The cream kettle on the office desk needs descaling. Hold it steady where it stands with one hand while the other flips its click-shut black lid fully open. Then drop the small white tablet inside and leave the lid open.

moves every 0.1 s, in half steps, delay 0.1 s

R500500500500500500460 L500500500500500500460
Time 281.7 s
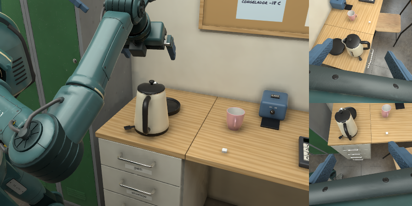C526 R493558438521567571597496475110e456563343 L444539528574566494472523407110e338519566

R500502506500500500460 L501506497499502496460
R499506515498500501460 L502516495495506491460
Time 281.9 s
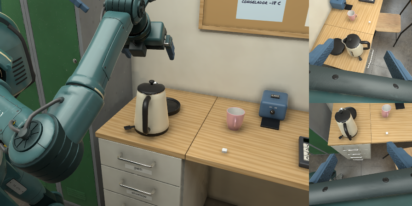C526 R493558438521567571597496475104e456563343 L444539528574566494472523407106e338519565

R499508526 L501532496489512487467
R500510536499502503500 L499548496485516482500
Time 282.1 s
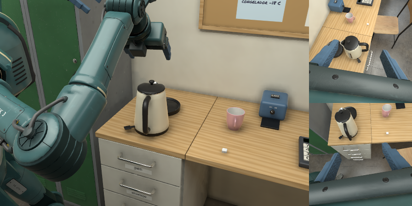C526 R493559440521567571597496475082e457563344 L444542527577563490470522407083e338522567

R504512545498502505500 L493562498481520482500
R505512554497502503500 L488574502477522483500
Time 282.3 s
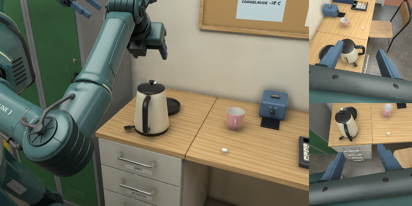C526 R493559443521568571597497474068e459564347 L444546527580558483467519408070e336531572

R507510561497502503500 L485582505478520487500
R508508563497502503500 L483584506478516493500
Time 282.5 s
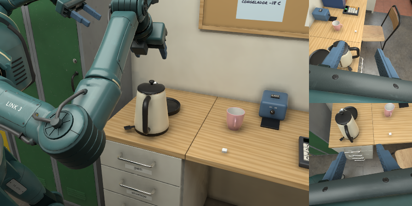C526 R494561451520569569596499474064e463564352 L442556527582549469458512410064e335548576

R510510562497500503500 L480592509480512499500e489670476
R510508562499500503500 L478600515484510504500
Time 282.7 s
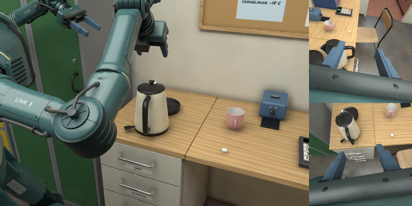C526 R495562456519570569596500473064e467564358 L441563527581545462454507411064e334569577

R510508562499502503500 L476604517489504510500
R510508562497502503500 L478606516492498513500
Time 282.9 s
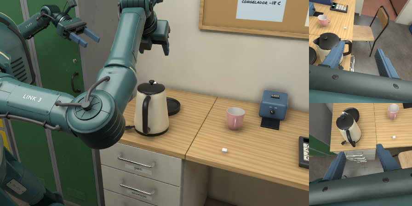C526 R496563465518571568596501473064e471563365 L438577529578543455451500413064e332586572

R510508562 L480610516495494517500
R510508562498500501500 L483610517499490522500
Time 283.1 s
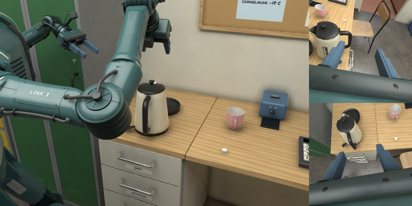C526 R497564470518572567596502473064e473563372 L436586531577545455451496413064e328596566

R510508562498500501500 L486610514502484523500
R511510564 L487614511504480524500e472502481
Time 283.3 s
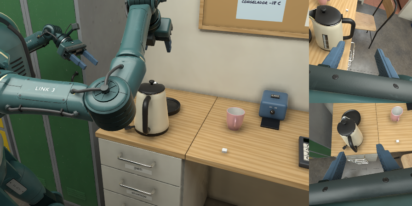C526 R499565479517573566596502473064e475562378 L433602533574553459457491410064e324600562

R508510563498500501500 L493608505506478523500e485496493
R508512563 L501596497508478523500e504504499
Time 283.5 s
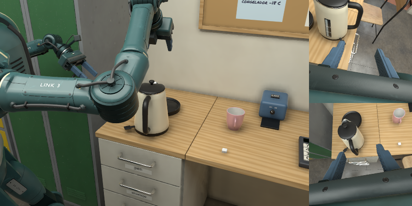C526 R500566486517573566596502473064e477562385 L432614534572560466465489407064e321601559

R508514563 L510584486508476521500e527522499
R505516562499500503500 L521570475505476519500e546542498
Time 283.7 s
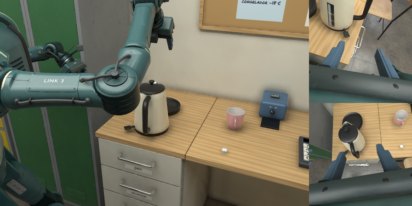C526 R501567491516574565596502473064e477561391 L432622533570565472471489405064e321601559

R503518561 L531552463505476519500e572564489
R503520561 L542536453505474519500e600582472
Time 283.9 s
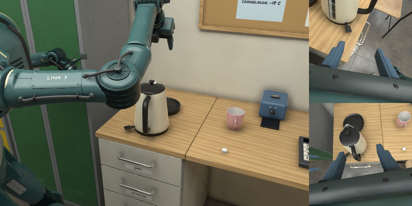C526 R502569500515574565596504473064e478561398 L435632530567572481483490402064e326606558

R502524559 L553522440505472519500e623590453
R500528558499498498500 L561514433504470518500e641584436
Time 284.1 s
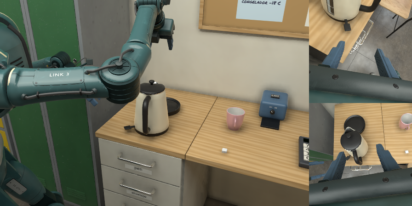C526 R502571507515574565596504473064e477561404 L441635524563577489494491401064e336615555

R497532556 L564508430504470516500e641562432
R495536555 L565506427503470514500e641526455
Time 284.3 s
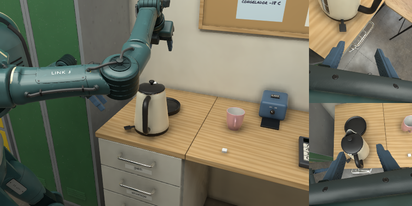C526 R502575513515575565597503474064e477561410 L448636516559581497507492401064e351625548

R491538550500498500500 L563504428501472508500e639480501
R487544545 L561504433501472504500e635452519
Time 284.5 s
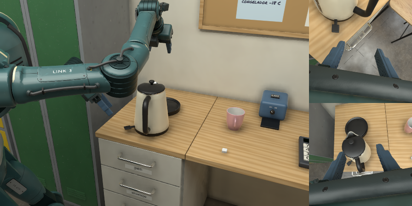C526 R502579519515575565597503474064e476562415 L455637508555584505518494402064e367628543

R483546542502498499500 L562506443503472501500e627442511
R483550536 L563506452503470497500e615442494
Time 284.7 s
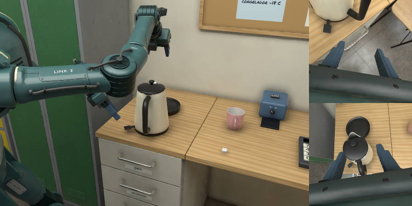C526 R500584524514575565597503475064e474564419 L462637500553584512529495404064e382623545

R481552530501498497500 L560510466504472494500e592446490
R480554526 L553516481504478492500e569450492
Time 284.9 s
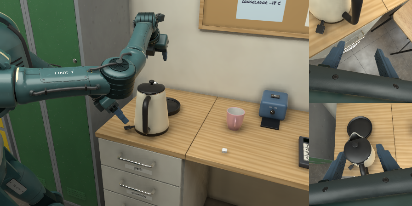C526 R498590528514574565597503476064e473567422 L469638496553583520540496408064e396617544

R477556525501496497500 L539520496507482489500e552450502
R480558522 L528524511509482484500e545444511
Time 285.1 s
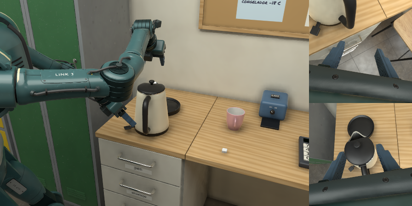C526 R496596531514574565597502477064e472570424 L474640494554580526547497412064e404611543

R482556519502496499500 L519528523512482481500e542438515
R483554519501496497500 L512530532515484482500e540436511
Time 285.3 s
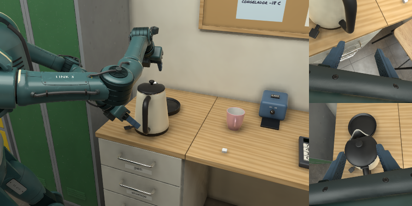C526 R494602533514574566598501478064e471573425 L477643496557575533553498415064e409605543

R487548517501498497500 L507530536517486481500e540438500
R492538518501498497500 L507530538517486481500e542442487
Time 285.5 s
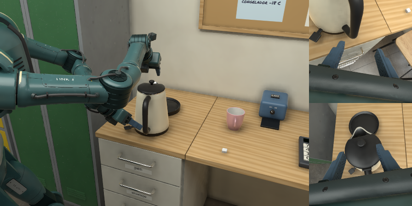C526 R492608535514574566598500479064e470576426 L478647500560568541558499418064e414598545

R495528517 L509526531515490482500e537456478
R500520513502498499500 L510518522512492487500e526472478
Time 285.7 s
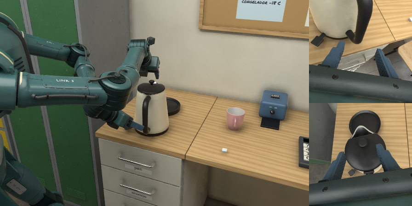C526 R491612538514573567598500480064e469579428 L479650504563561549562499421064e418591543

R501512508 L507510512508496493500e515486484
hold
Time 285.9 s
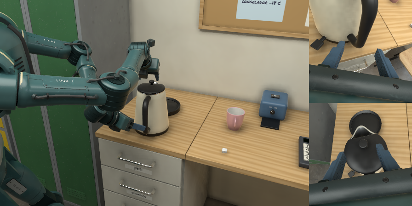C526 R492614539513573567598500480064e468580429 L480652506564556553563500423064e421588541

hold
R503500501500500500482 L503500501500500500486
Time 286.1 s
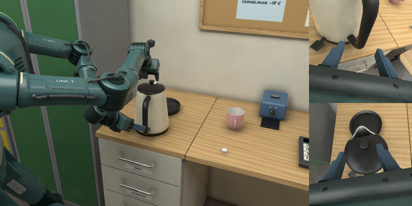C526 R492614539513573568598500481064e468580430 L480652506565555553563500423064e422587540

R507508508 L512506509e506490498
R510516516502500499500 L520514514e512478493
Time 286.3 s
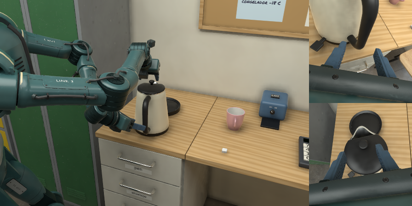C526 R492614539513573568598500481057e468580430 L481652506565555553563500423053e422587540

R510522522 L528518519e514476491
R510524526502502499500 L532520523e510482492
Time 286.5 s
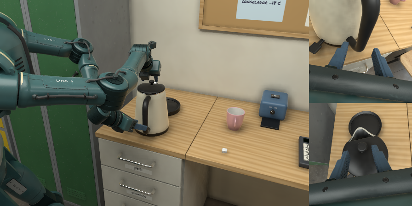C526 R493617541513572568598500481046e467580432 L484654508565555553563500423050e423585539

R508522523502502499500 L526518520498502501500e505490496
R505518515504500499500 L521514516
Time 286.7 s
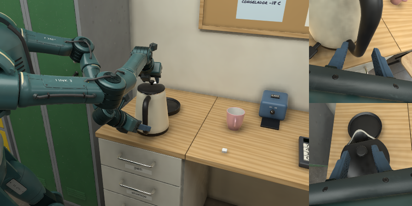C526 R494619544514572568598500480046e465581435 L487656511565555553563500423050e425583538

R503508508502500499500 L512508509
L503504503
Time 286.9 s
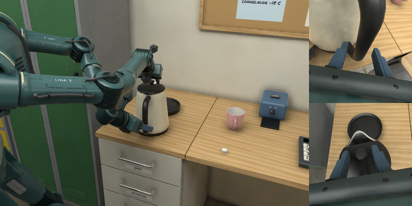C526 R495621546514571569598500480046e463582437 L489658512565555552563500422050e425583538

hold
R500500500500500500460 L498500501500500500460
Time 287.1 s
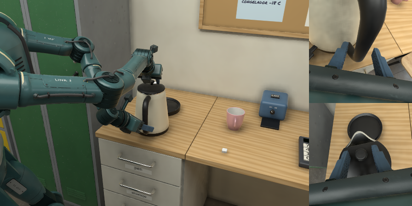C526 R495621546514571569598500480046e463582438 L489658512565555552563500422050e425583538

R500500500500500500460 L499500498500500500460
R498500501500500500460 L500500500500500500460
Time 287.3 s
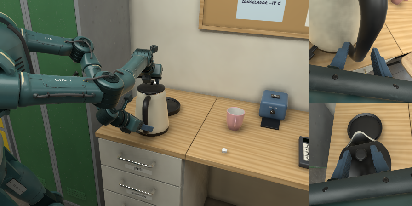C526 R495621546514571569598500480037e463582438 L489658512565555552563500422041e425583538

L500500500500500500463
hold
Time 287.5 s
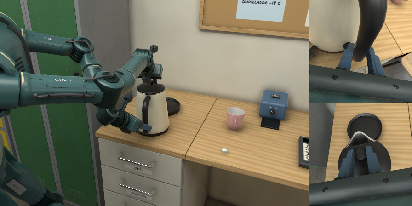C526 R495621546515571569598500480024e463582438 L489658512565555552563500422024e425583538

hold
hold
hold
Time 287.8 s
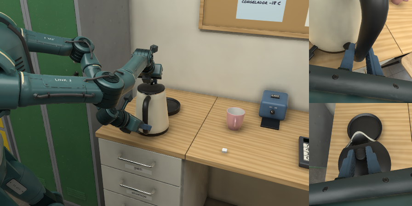C526 R495621546515571569598500480023e463582438 L489658513565555552563499422023e425583538

R498486494
R496470489
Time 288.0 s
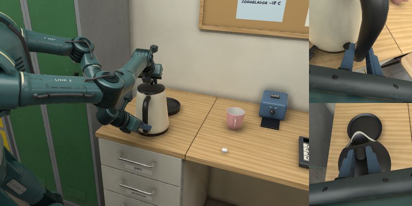C526 R495621546514571569598500480023e463582438 L489658512565555552563499422023e425583538

R494462479
R495462474502500499500
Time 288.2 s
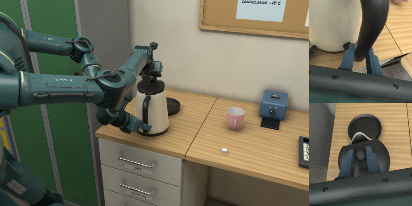C526 R495617544515571569598500480023e464581436 L489658512565555552563499422023e425583538

R495468470
R493470464
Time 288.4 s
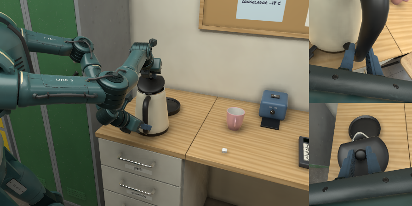C526 R494613541515570570598499480023e467580432 L489658512565555552563499422023e424583538

R492476460
R494482460
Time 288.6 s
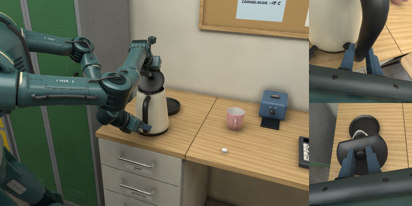C526 R493609537515570570598499480023e469579428 L489658512565555552563499422023e424583538

R493488458501500502500
R493492456
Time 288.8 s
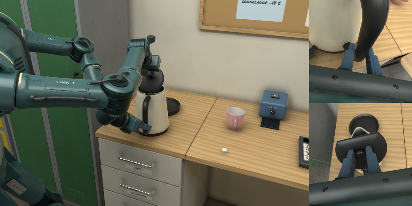C526 R492608532515570570598500480023e471579423 L489658512565555552563499422023e424583538

R494498460
R495502468500500500500
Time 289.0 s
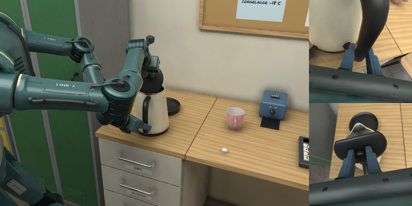C526 R491607528514570570598500480023e473579418 L489658512565555552563499422023e424583538

R498502482
hold
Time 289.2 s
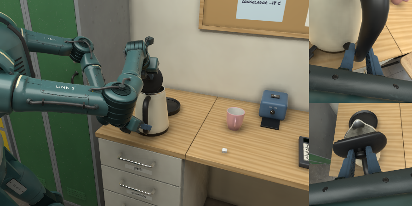C526 R490607524514570570598500480023e474580414 L489658512565555552563499422023e424583538

hold
R500500500500500500523 L500500500503500501535
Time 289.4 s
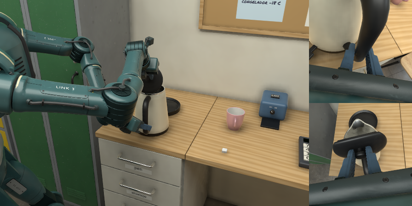C526 R490607524514570570598500480023e474580413 L489658512565555552563499422023e425583538

hold
hold
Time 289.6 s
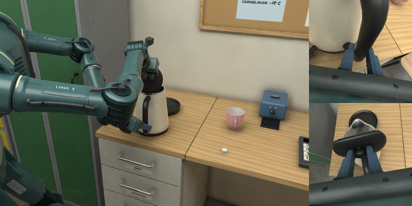C526 R490607524514570570598500480031e474580413 L489658512565555552563499422029e425583538

hold
hold
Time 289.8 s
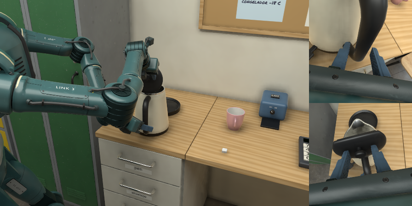C526 R490607524514570570598500480046e474580413 L489658512565555552563500422047e425583538

hold
R499498498 L497498499
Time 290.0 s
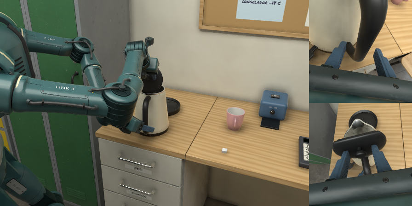C526 R490607524514570570598500480046e474580413 L489658512565555552563500422058e425583538

R498488488 L487488488499502503500
R501474474499504498500 L476476475499504503500
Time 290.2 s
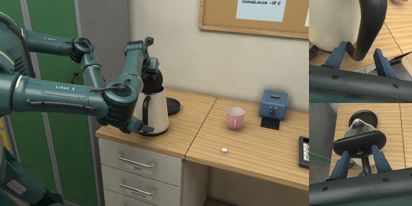C526 R490607524514570570598500480046e474580413 L489657512565555552563500422058e425583538

R513462459499514498500 L467462455499508503500
R530460449501524497500 L459450438497510503500
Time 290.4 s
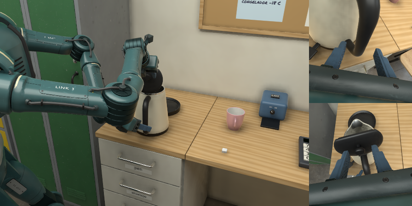C526 R491603520517570570597499477046e475579410 L485654508565556551561500421058e425582538

R559466445503530497500 L461440427497510503500
R583474447503534497500 L465438421498510505500e525456470
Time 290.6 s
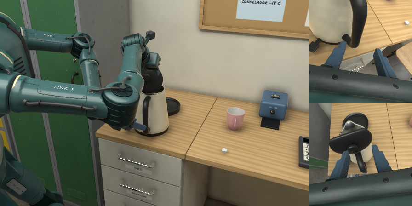C526 R495599514525569568595498467046e476577406 L481648501567558547558500418058e425579539

R595486451505534496500 L468440424498508505500e530444459
R599496456505534496500 L470448430498508505500e526448454
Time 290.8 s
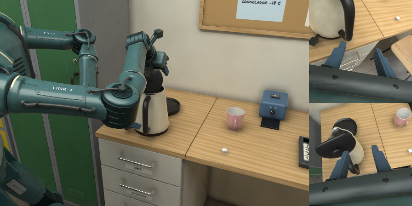C526 R502597510532568566591498458046e476576402 L478642494567559544555500417058e428575536

R598504460506534494500 L476460447497506503500e519456459
R601510461506534494500 L483472466499504503500e511472472
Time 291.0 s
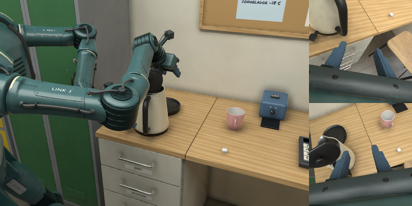C526 R516596504544566562583498444046e476575399 L474635485568561541552500414058e431569531

R600518464506534494500 L492486484e505486490
R599520468508532493500 L498496494
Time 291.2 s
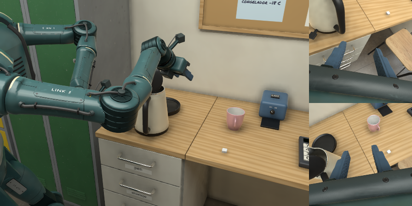C526 R527598499553563557575497434046e476576398 L472633482568561540551500414058e432566528

R598524471509532490500
R597528473511532490500
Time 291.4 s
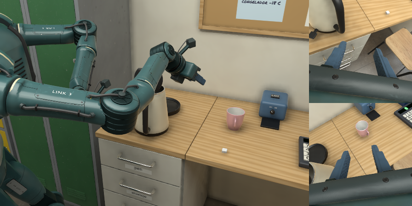C526 R535600496559561553568498427046e476578399 L472633482568562540551500414058e432565527

R590534478511530490500
R577534485509526490500
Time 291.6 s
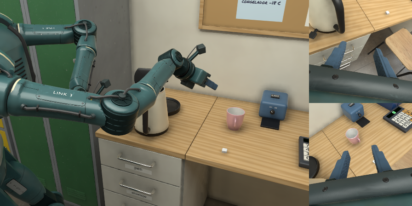C526 R546602493567556548558498419046e475580402 L472633482568562540551500414058e432565527

R556530495505520492500
R534522500504512494500
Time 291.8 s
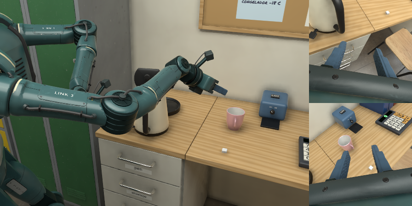C526 R557607491575552541548500412046e475582406 L472633482568562540551500414058e432565527

R516510503503506497500
R504504501501502497500
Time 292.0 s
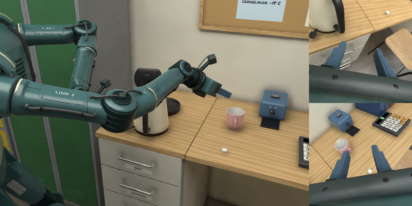C526 R560609491577550539545500411046e474583409 L472633482568562540551500414058e432565527

hold
hold
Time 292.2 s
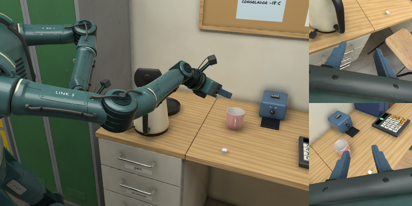C526 R560609491578549539544500410046e474583410 L472633482568562540551500414058e432565527

hold
R500504500 L502504499
R500514500e501506502 L502514499e500514500
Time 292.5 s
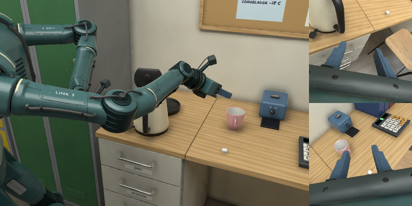C526 R560609491578549539545500410046e474583410 L472633482568562540551500414058e432565527

R501524502e501520502 L500524500e501526502
R501532502e500532500 L500534500e499534503
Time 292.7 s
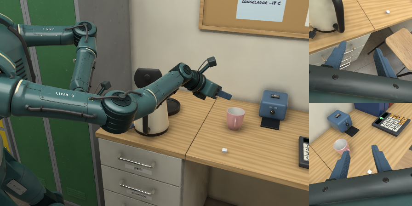C526 R560611491578549539544500410046e474584410 L472635482568562540551500414058e432566527

R500540500e500538500 L500540500e500540500
R500546500e498542501 L500548500e499544498
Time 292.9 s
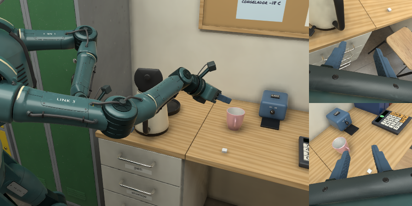C526 R560616491578549539545500410046e474588410 L472639482568562540551500414058e432570527

R500546500e500540500 L500544500e500542500
R498542501e500540500 L500540500e500540500
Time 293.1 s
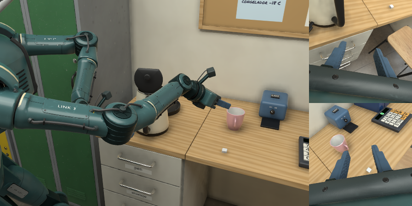C526 R560621491578549539545500410046e473592410 L472645482568562540551500414058e432575527

R500536500e500538500 L500536500e500536500
R500536500e500538500 L500538500e500536500
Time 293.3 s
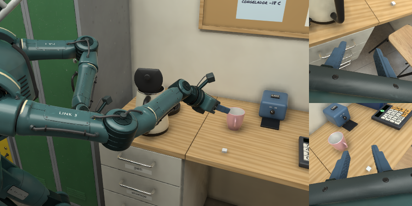C526 R560625491578549539545500410046e473597410 L472649482568562540551500414058e432580527

R500538500e500540500 L500540500e500538500
R500538500e500538500 L500538500e500538500
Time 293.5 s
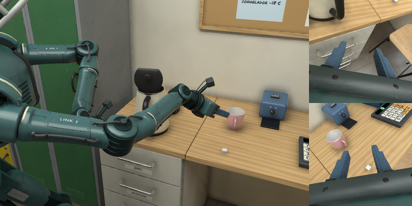C526 R560629491578549539545500410046e473601410 L472653482568562540551500414058e432584527

R500538500e500536500 L500536500e501536502
R500536500e500536500 L500536500e501536502
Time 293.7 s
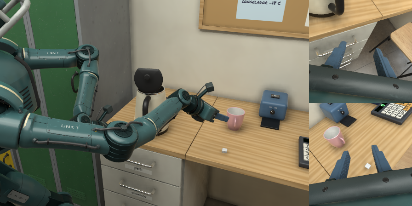C526 R560634491578549539545500410046e473605410 L472657482568562540551500414058e432588527

R500536500e500536500 L500536500e501536502
R500536500e500536500 L500536500e501536502
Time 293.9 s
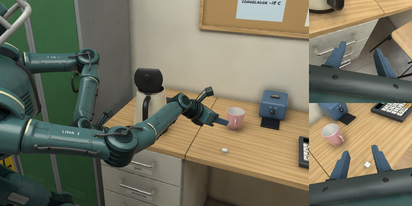C526 R560638491578549539545500410046e473609410 L472661482568562540551500414058e432592527

R500538500e500538500 L500538500e500538500
R500538500e500540500 L500538500e500538500
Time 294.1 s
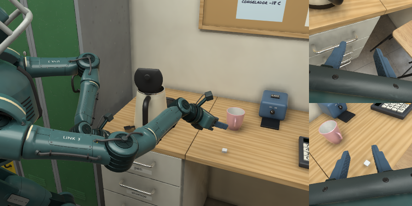C526 R560642491578549539545500410046e473613410 L472665482568562540551500414058e432596527

R500540500e500540500 L500540500e500540500
R498540501e500540500 L500540500e500540500
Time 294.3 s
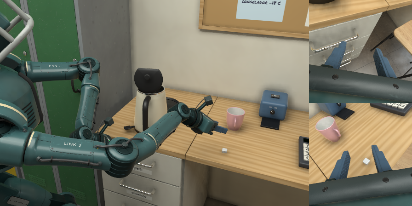C526 R560645491578549539544500410046e473618410 L472669482568562540551500414058e432601527

R500538500e500538500 L500538500e500538500
R500536500e500536500 L500536500e500536500
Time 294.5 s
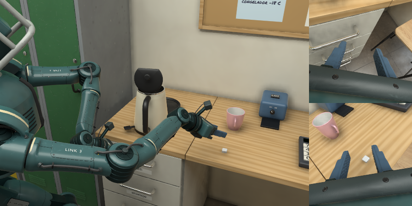C526 R560650491578549539545500410046e473622410 L472673482568562540551500414058e432605527

R500536500e500536500 L500536500e500536500
R500538500e500536500 L500538500e500536500
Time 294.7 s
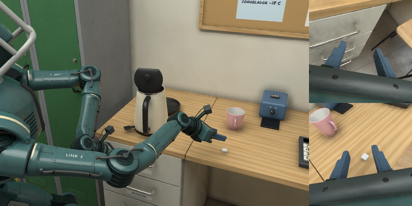C526 R560655491578549539545500410046e473626410 L472678482568562540551500414058e432609527

R500538500e500536500 L500538500e500536500
R500534500e500536500 L500534500e501536502
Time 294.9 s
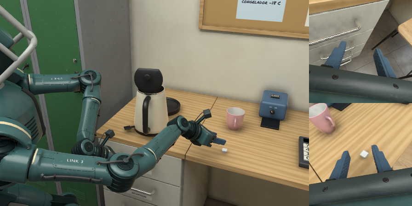C526 R560659491578549539545500410046e473630410 L472683482568562540551500414058e432613527

R500534500e500536500 L500534500e501536502
R500532500e502534499 L500532500e501534502
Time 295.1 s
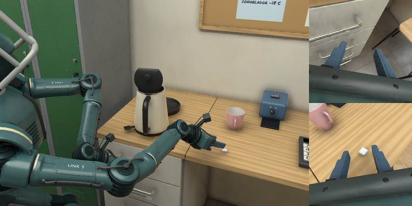C526 R560663491578549539545500410046e473634410 L472686482568562540551500414058e432617527

R500526500e502534499 L500526500e499530503
R500516500e502522499 L500516500e499520503
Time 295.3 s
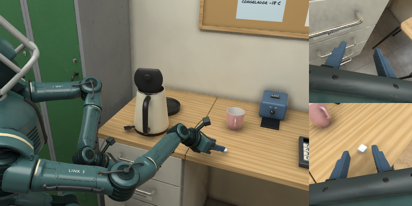C526 R560667491578549539545500410046e474638410 L472690482568562540551500414058e432621527

hold
hold
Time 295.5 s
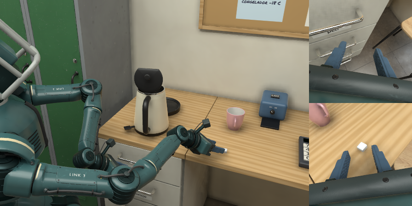C526 R560668491578549539545500410046e474641410 L472691482568562540551500414058e432624527

hold
hold
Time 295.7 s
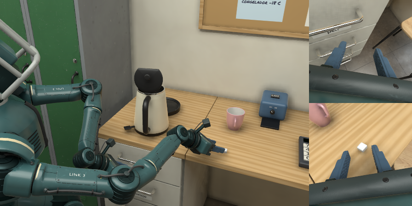C526 R560668491578549539545500410046e474641410 L472691482568562540551500414058e432624527

hold
R512508504500500500494
R522514509
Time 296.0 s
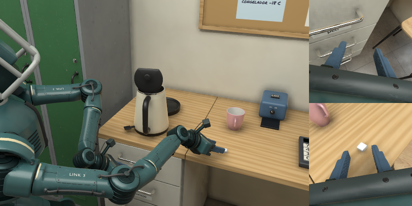C526 R560668491578549539545500410046e474641410 L472691482568562540551500414058e432624527

R528518513
R531520514
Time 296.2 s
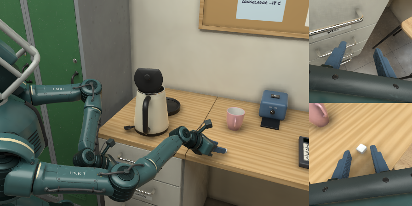C526 R563669492578549539544500410040e473641413 L472691482568562540551500414058e432624527

R524518513
R515512507
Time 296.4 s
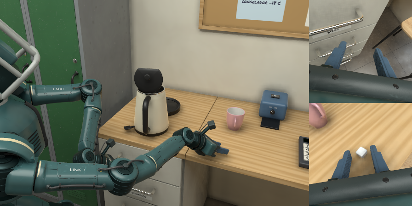C526 R566671494578549539544500410040e472640419 L472691482568562540551500414058e432624527

R508504504
hold
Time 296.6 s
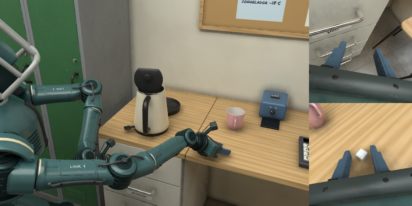C526 R568673495578549539544500410040e471639423 L472691482568562540551500414058e432624527

hold
R499502498500500500460
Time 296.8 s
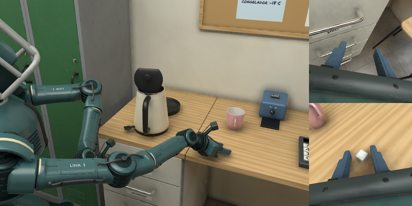C526 R569673495578549539544500410040e471639424 L472691482568562540551500414058e432624527

hold
hold
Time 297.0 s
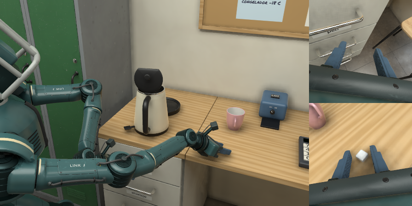C526 R569673495578549539544500410039e471639423 L472691482568562540551500414058e432624527

R502500499
hold
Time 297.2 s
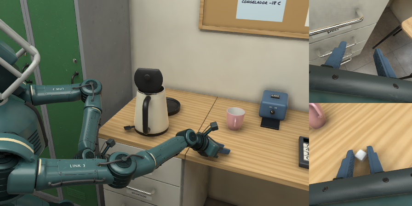C526 R568673495578549539544500410027e471639423 L472691482568562540551500414058e432624527

hold
hold
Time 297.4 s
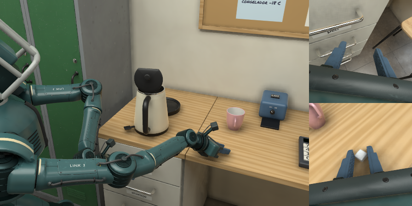C526 R569673495578549539544500410027e471639423 L472691482568562540551500414058e432624527

R492482503496496501500
R483460506494492502500
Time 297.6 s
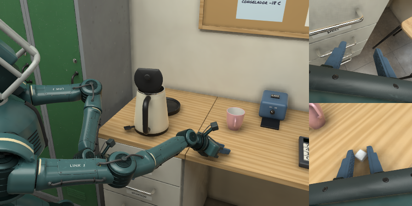C526 R569673495578549539544500410027e471639423 L472691482568562540551500414058e432624527

R474438516493486505500
R465426526491482505500
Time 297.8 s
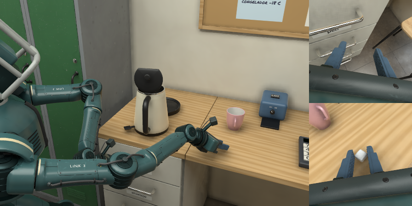C526 R566667496576551541548498412027e472637421 L472691482568562540551500414058e432624527

R458414532491482505500
R455412535493482505500
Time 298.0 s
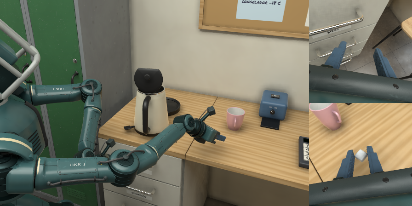C526 R562658499572554544554496416027e473634419 L472691482568562540551500414058e432624527

R454412538495482504500
R455412540497482503500
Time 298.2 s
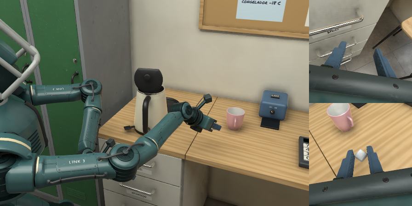C526 R557648503568556548560495420027e474629419 L472691482568562540551500414058e432624527

R457410539501482504500
R456412537501484504500
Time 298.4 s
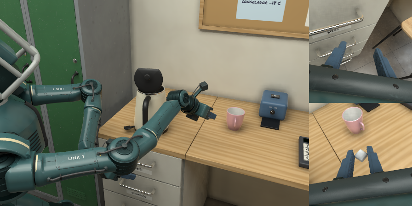C526 R552638508564557552566495425027e474624420 L472691482568562540551500414058e432624527

R454412538501484502500
R453412540503484501500
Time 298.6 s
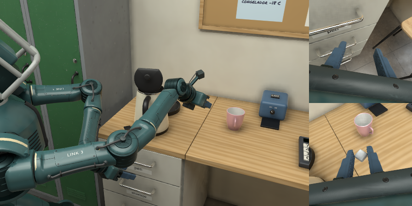C526 R548630511561557555569496428027e474619422 L472691482568562540551500414058e432624527

R451414541503484503500
R447416543503484503500
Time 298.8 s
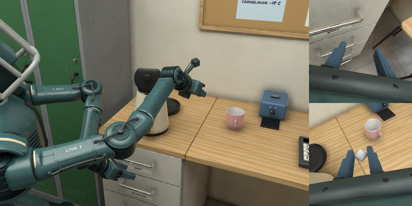C526 R543620515557557560574497432027e473614424 L472691482568562540551500414058e432624527

R442422545503484501500
R437428544501484502500
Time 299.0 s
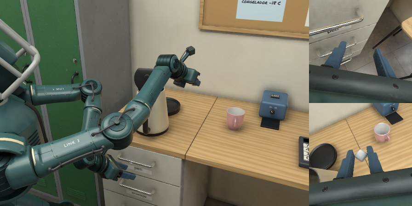C526 R537611520552557564578499437027e471609428 L472691482568562540551500414058e432624527

R430438547499484503500
R423450551499482503500
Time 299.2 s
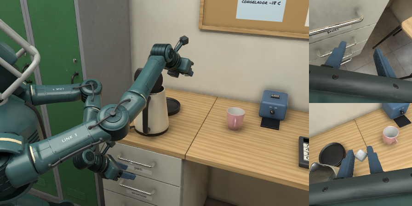C526 R528601526547557568582500443027e468604431 L472691482568562540551500414058e432624527

R415468554496482501500
R410486556494480502500
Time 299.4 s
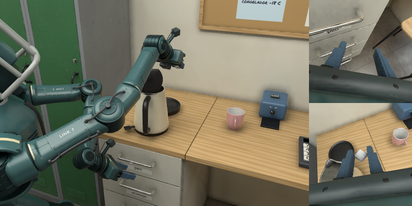C526 R521597531543558570585500448027e464600435 L472691482568562540551500414058e432624527

R411504554492478501500
R418520549491478499500
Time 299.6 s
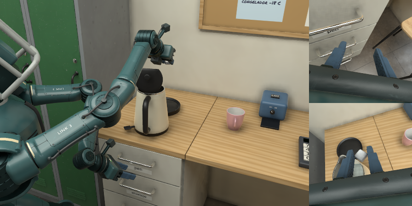C526 R509595539535560572590499457027e461598439 L472691482568562540551500414058e432624527

R433530539491482499500
R450534527491484499500
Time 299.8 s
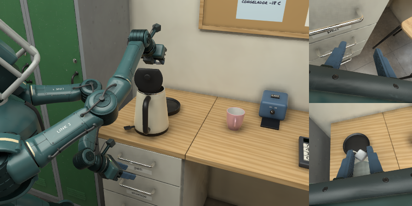C526 R500598544530562572593497464027e459598443 L472691482568562540551500414058e432624527

R464534517491486499500
R476532511493488498500
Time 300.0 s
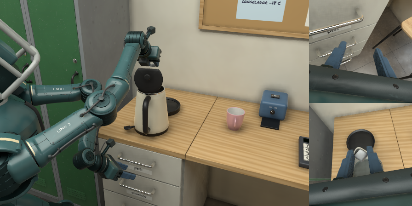C526 R495601546526565572595495469027e458599444 L472691482568562540551500414058e432624527

R487520505496494499500
hold
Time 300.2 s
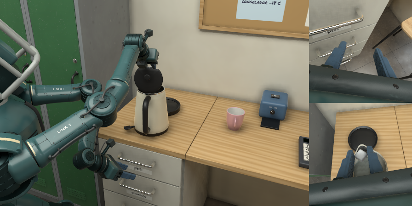C526 R493605548524566571596494473027e458601445 L472691482568562540551500414058e432624527

R500500500
hold
R500500500500500500513
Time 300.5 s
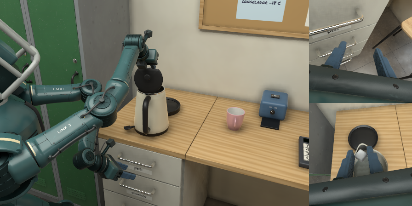C526 R493605547524567571596494473027e458601445 L472691482568562540551500414058e432624527

hold
hold
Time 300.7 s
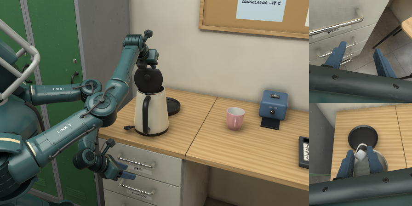C526 R493605547524567571596494473031e458601445 L472691482568562540551500414058e432624527

hold
R500496500
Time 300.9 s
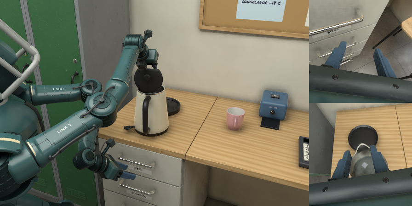C526 R493605547524567571596494473040e458601445 L472691482568562540551500414058e432624527

R497484492
R495470485501498502500
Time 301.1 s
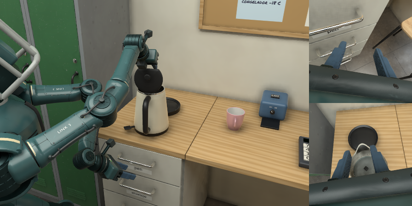C526 R493605547524567571596494473040e458601445 L472691482568562540551500414058e432624527

R490452474
R485438465501496502500
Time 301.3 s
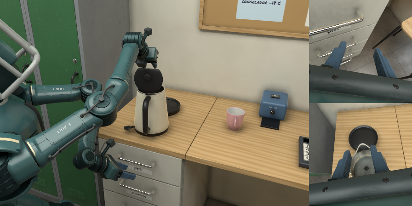C526 R493603546524567571596494473040e458600444 L472691482568562540551500414058e432624527

R482428456
R480426452501496502500
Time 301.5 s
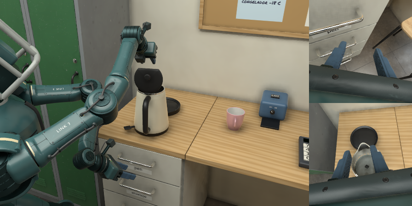C526 R491595542522567571597495475040e459596442 L472691482568562540551500414058e432624527

R481432454501496502500
R483440459501496502500
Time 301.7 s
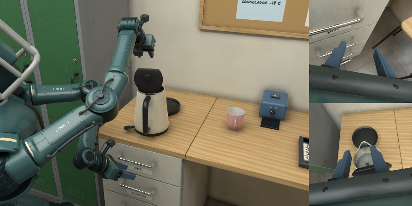C526 R488586536520566572597496476040e460593438 L472691482568562540551500414058e432624527

R487454471
R492470479
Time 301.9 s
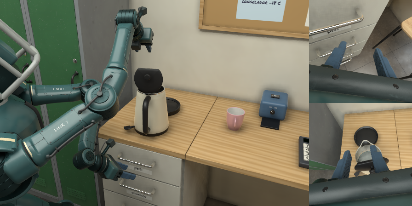C526 R487581533519566572597496477040e460589436 L472691482568562540551500414058e432624527

R497486491498498501500
hold
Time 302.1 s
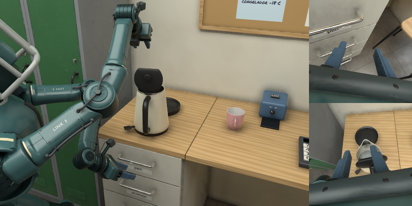C526 R485577530519566573598496478040e460588434 L472691482568562540551500414058e432624527

R498500501500500500500
R500502500
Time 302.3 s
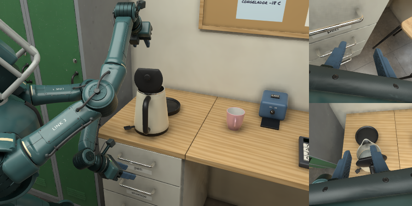C526 R485575529518567572598497479040e459587435 L472691482568562540551500414058e432624527

hold
hold
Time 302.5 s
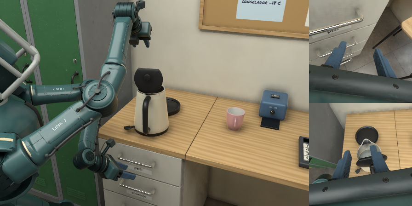C526 R485575529518566572598496479040e460587434 L472691482568562540551500414058e432624527

hold
hold
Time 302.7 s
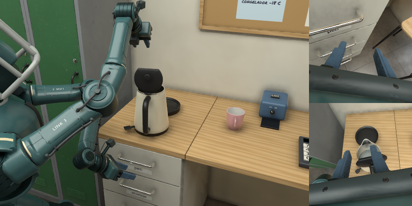C526 R485575529518566572598496479040e460587434 L472691482568562540551500414058e432624527

hold
hold
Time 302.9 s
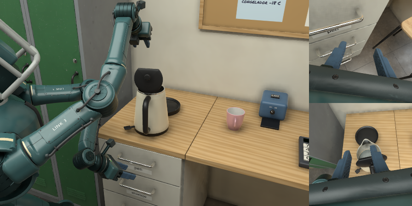C526 R485576529518566572598496479040e460587434 L472691482568562540551500414058e432624527

hold
hold
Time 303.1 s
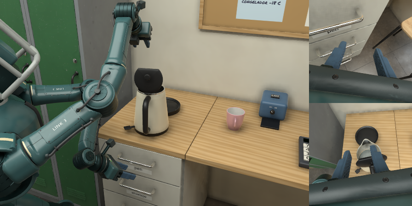C526 R485576529518566572598496479040e460587434 L472691482568562540551500414058e432624527

hold
hold
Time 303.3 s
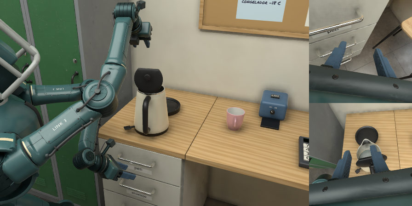C526 R485576529518566572598496479040e460587434 L472691482568562540551500414058e432624527

hold
hold
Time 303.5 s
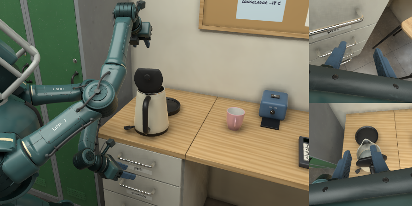C526 R485576529518566572598496479040e460587434 L472691482568562540551500414058e432624527

hold
hold
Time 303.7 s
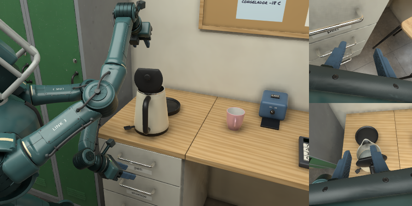C526 R485576529518566572598496479040e460587434 L472691482568562540551500414058e432624527

hold
hold
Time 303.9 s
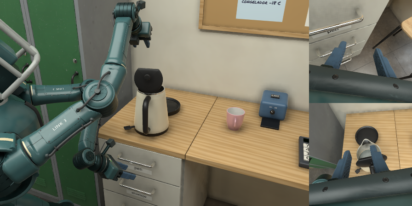C526 R485576529518566572598496479040e460587434 L472691482568562540551500414058e432624527

done
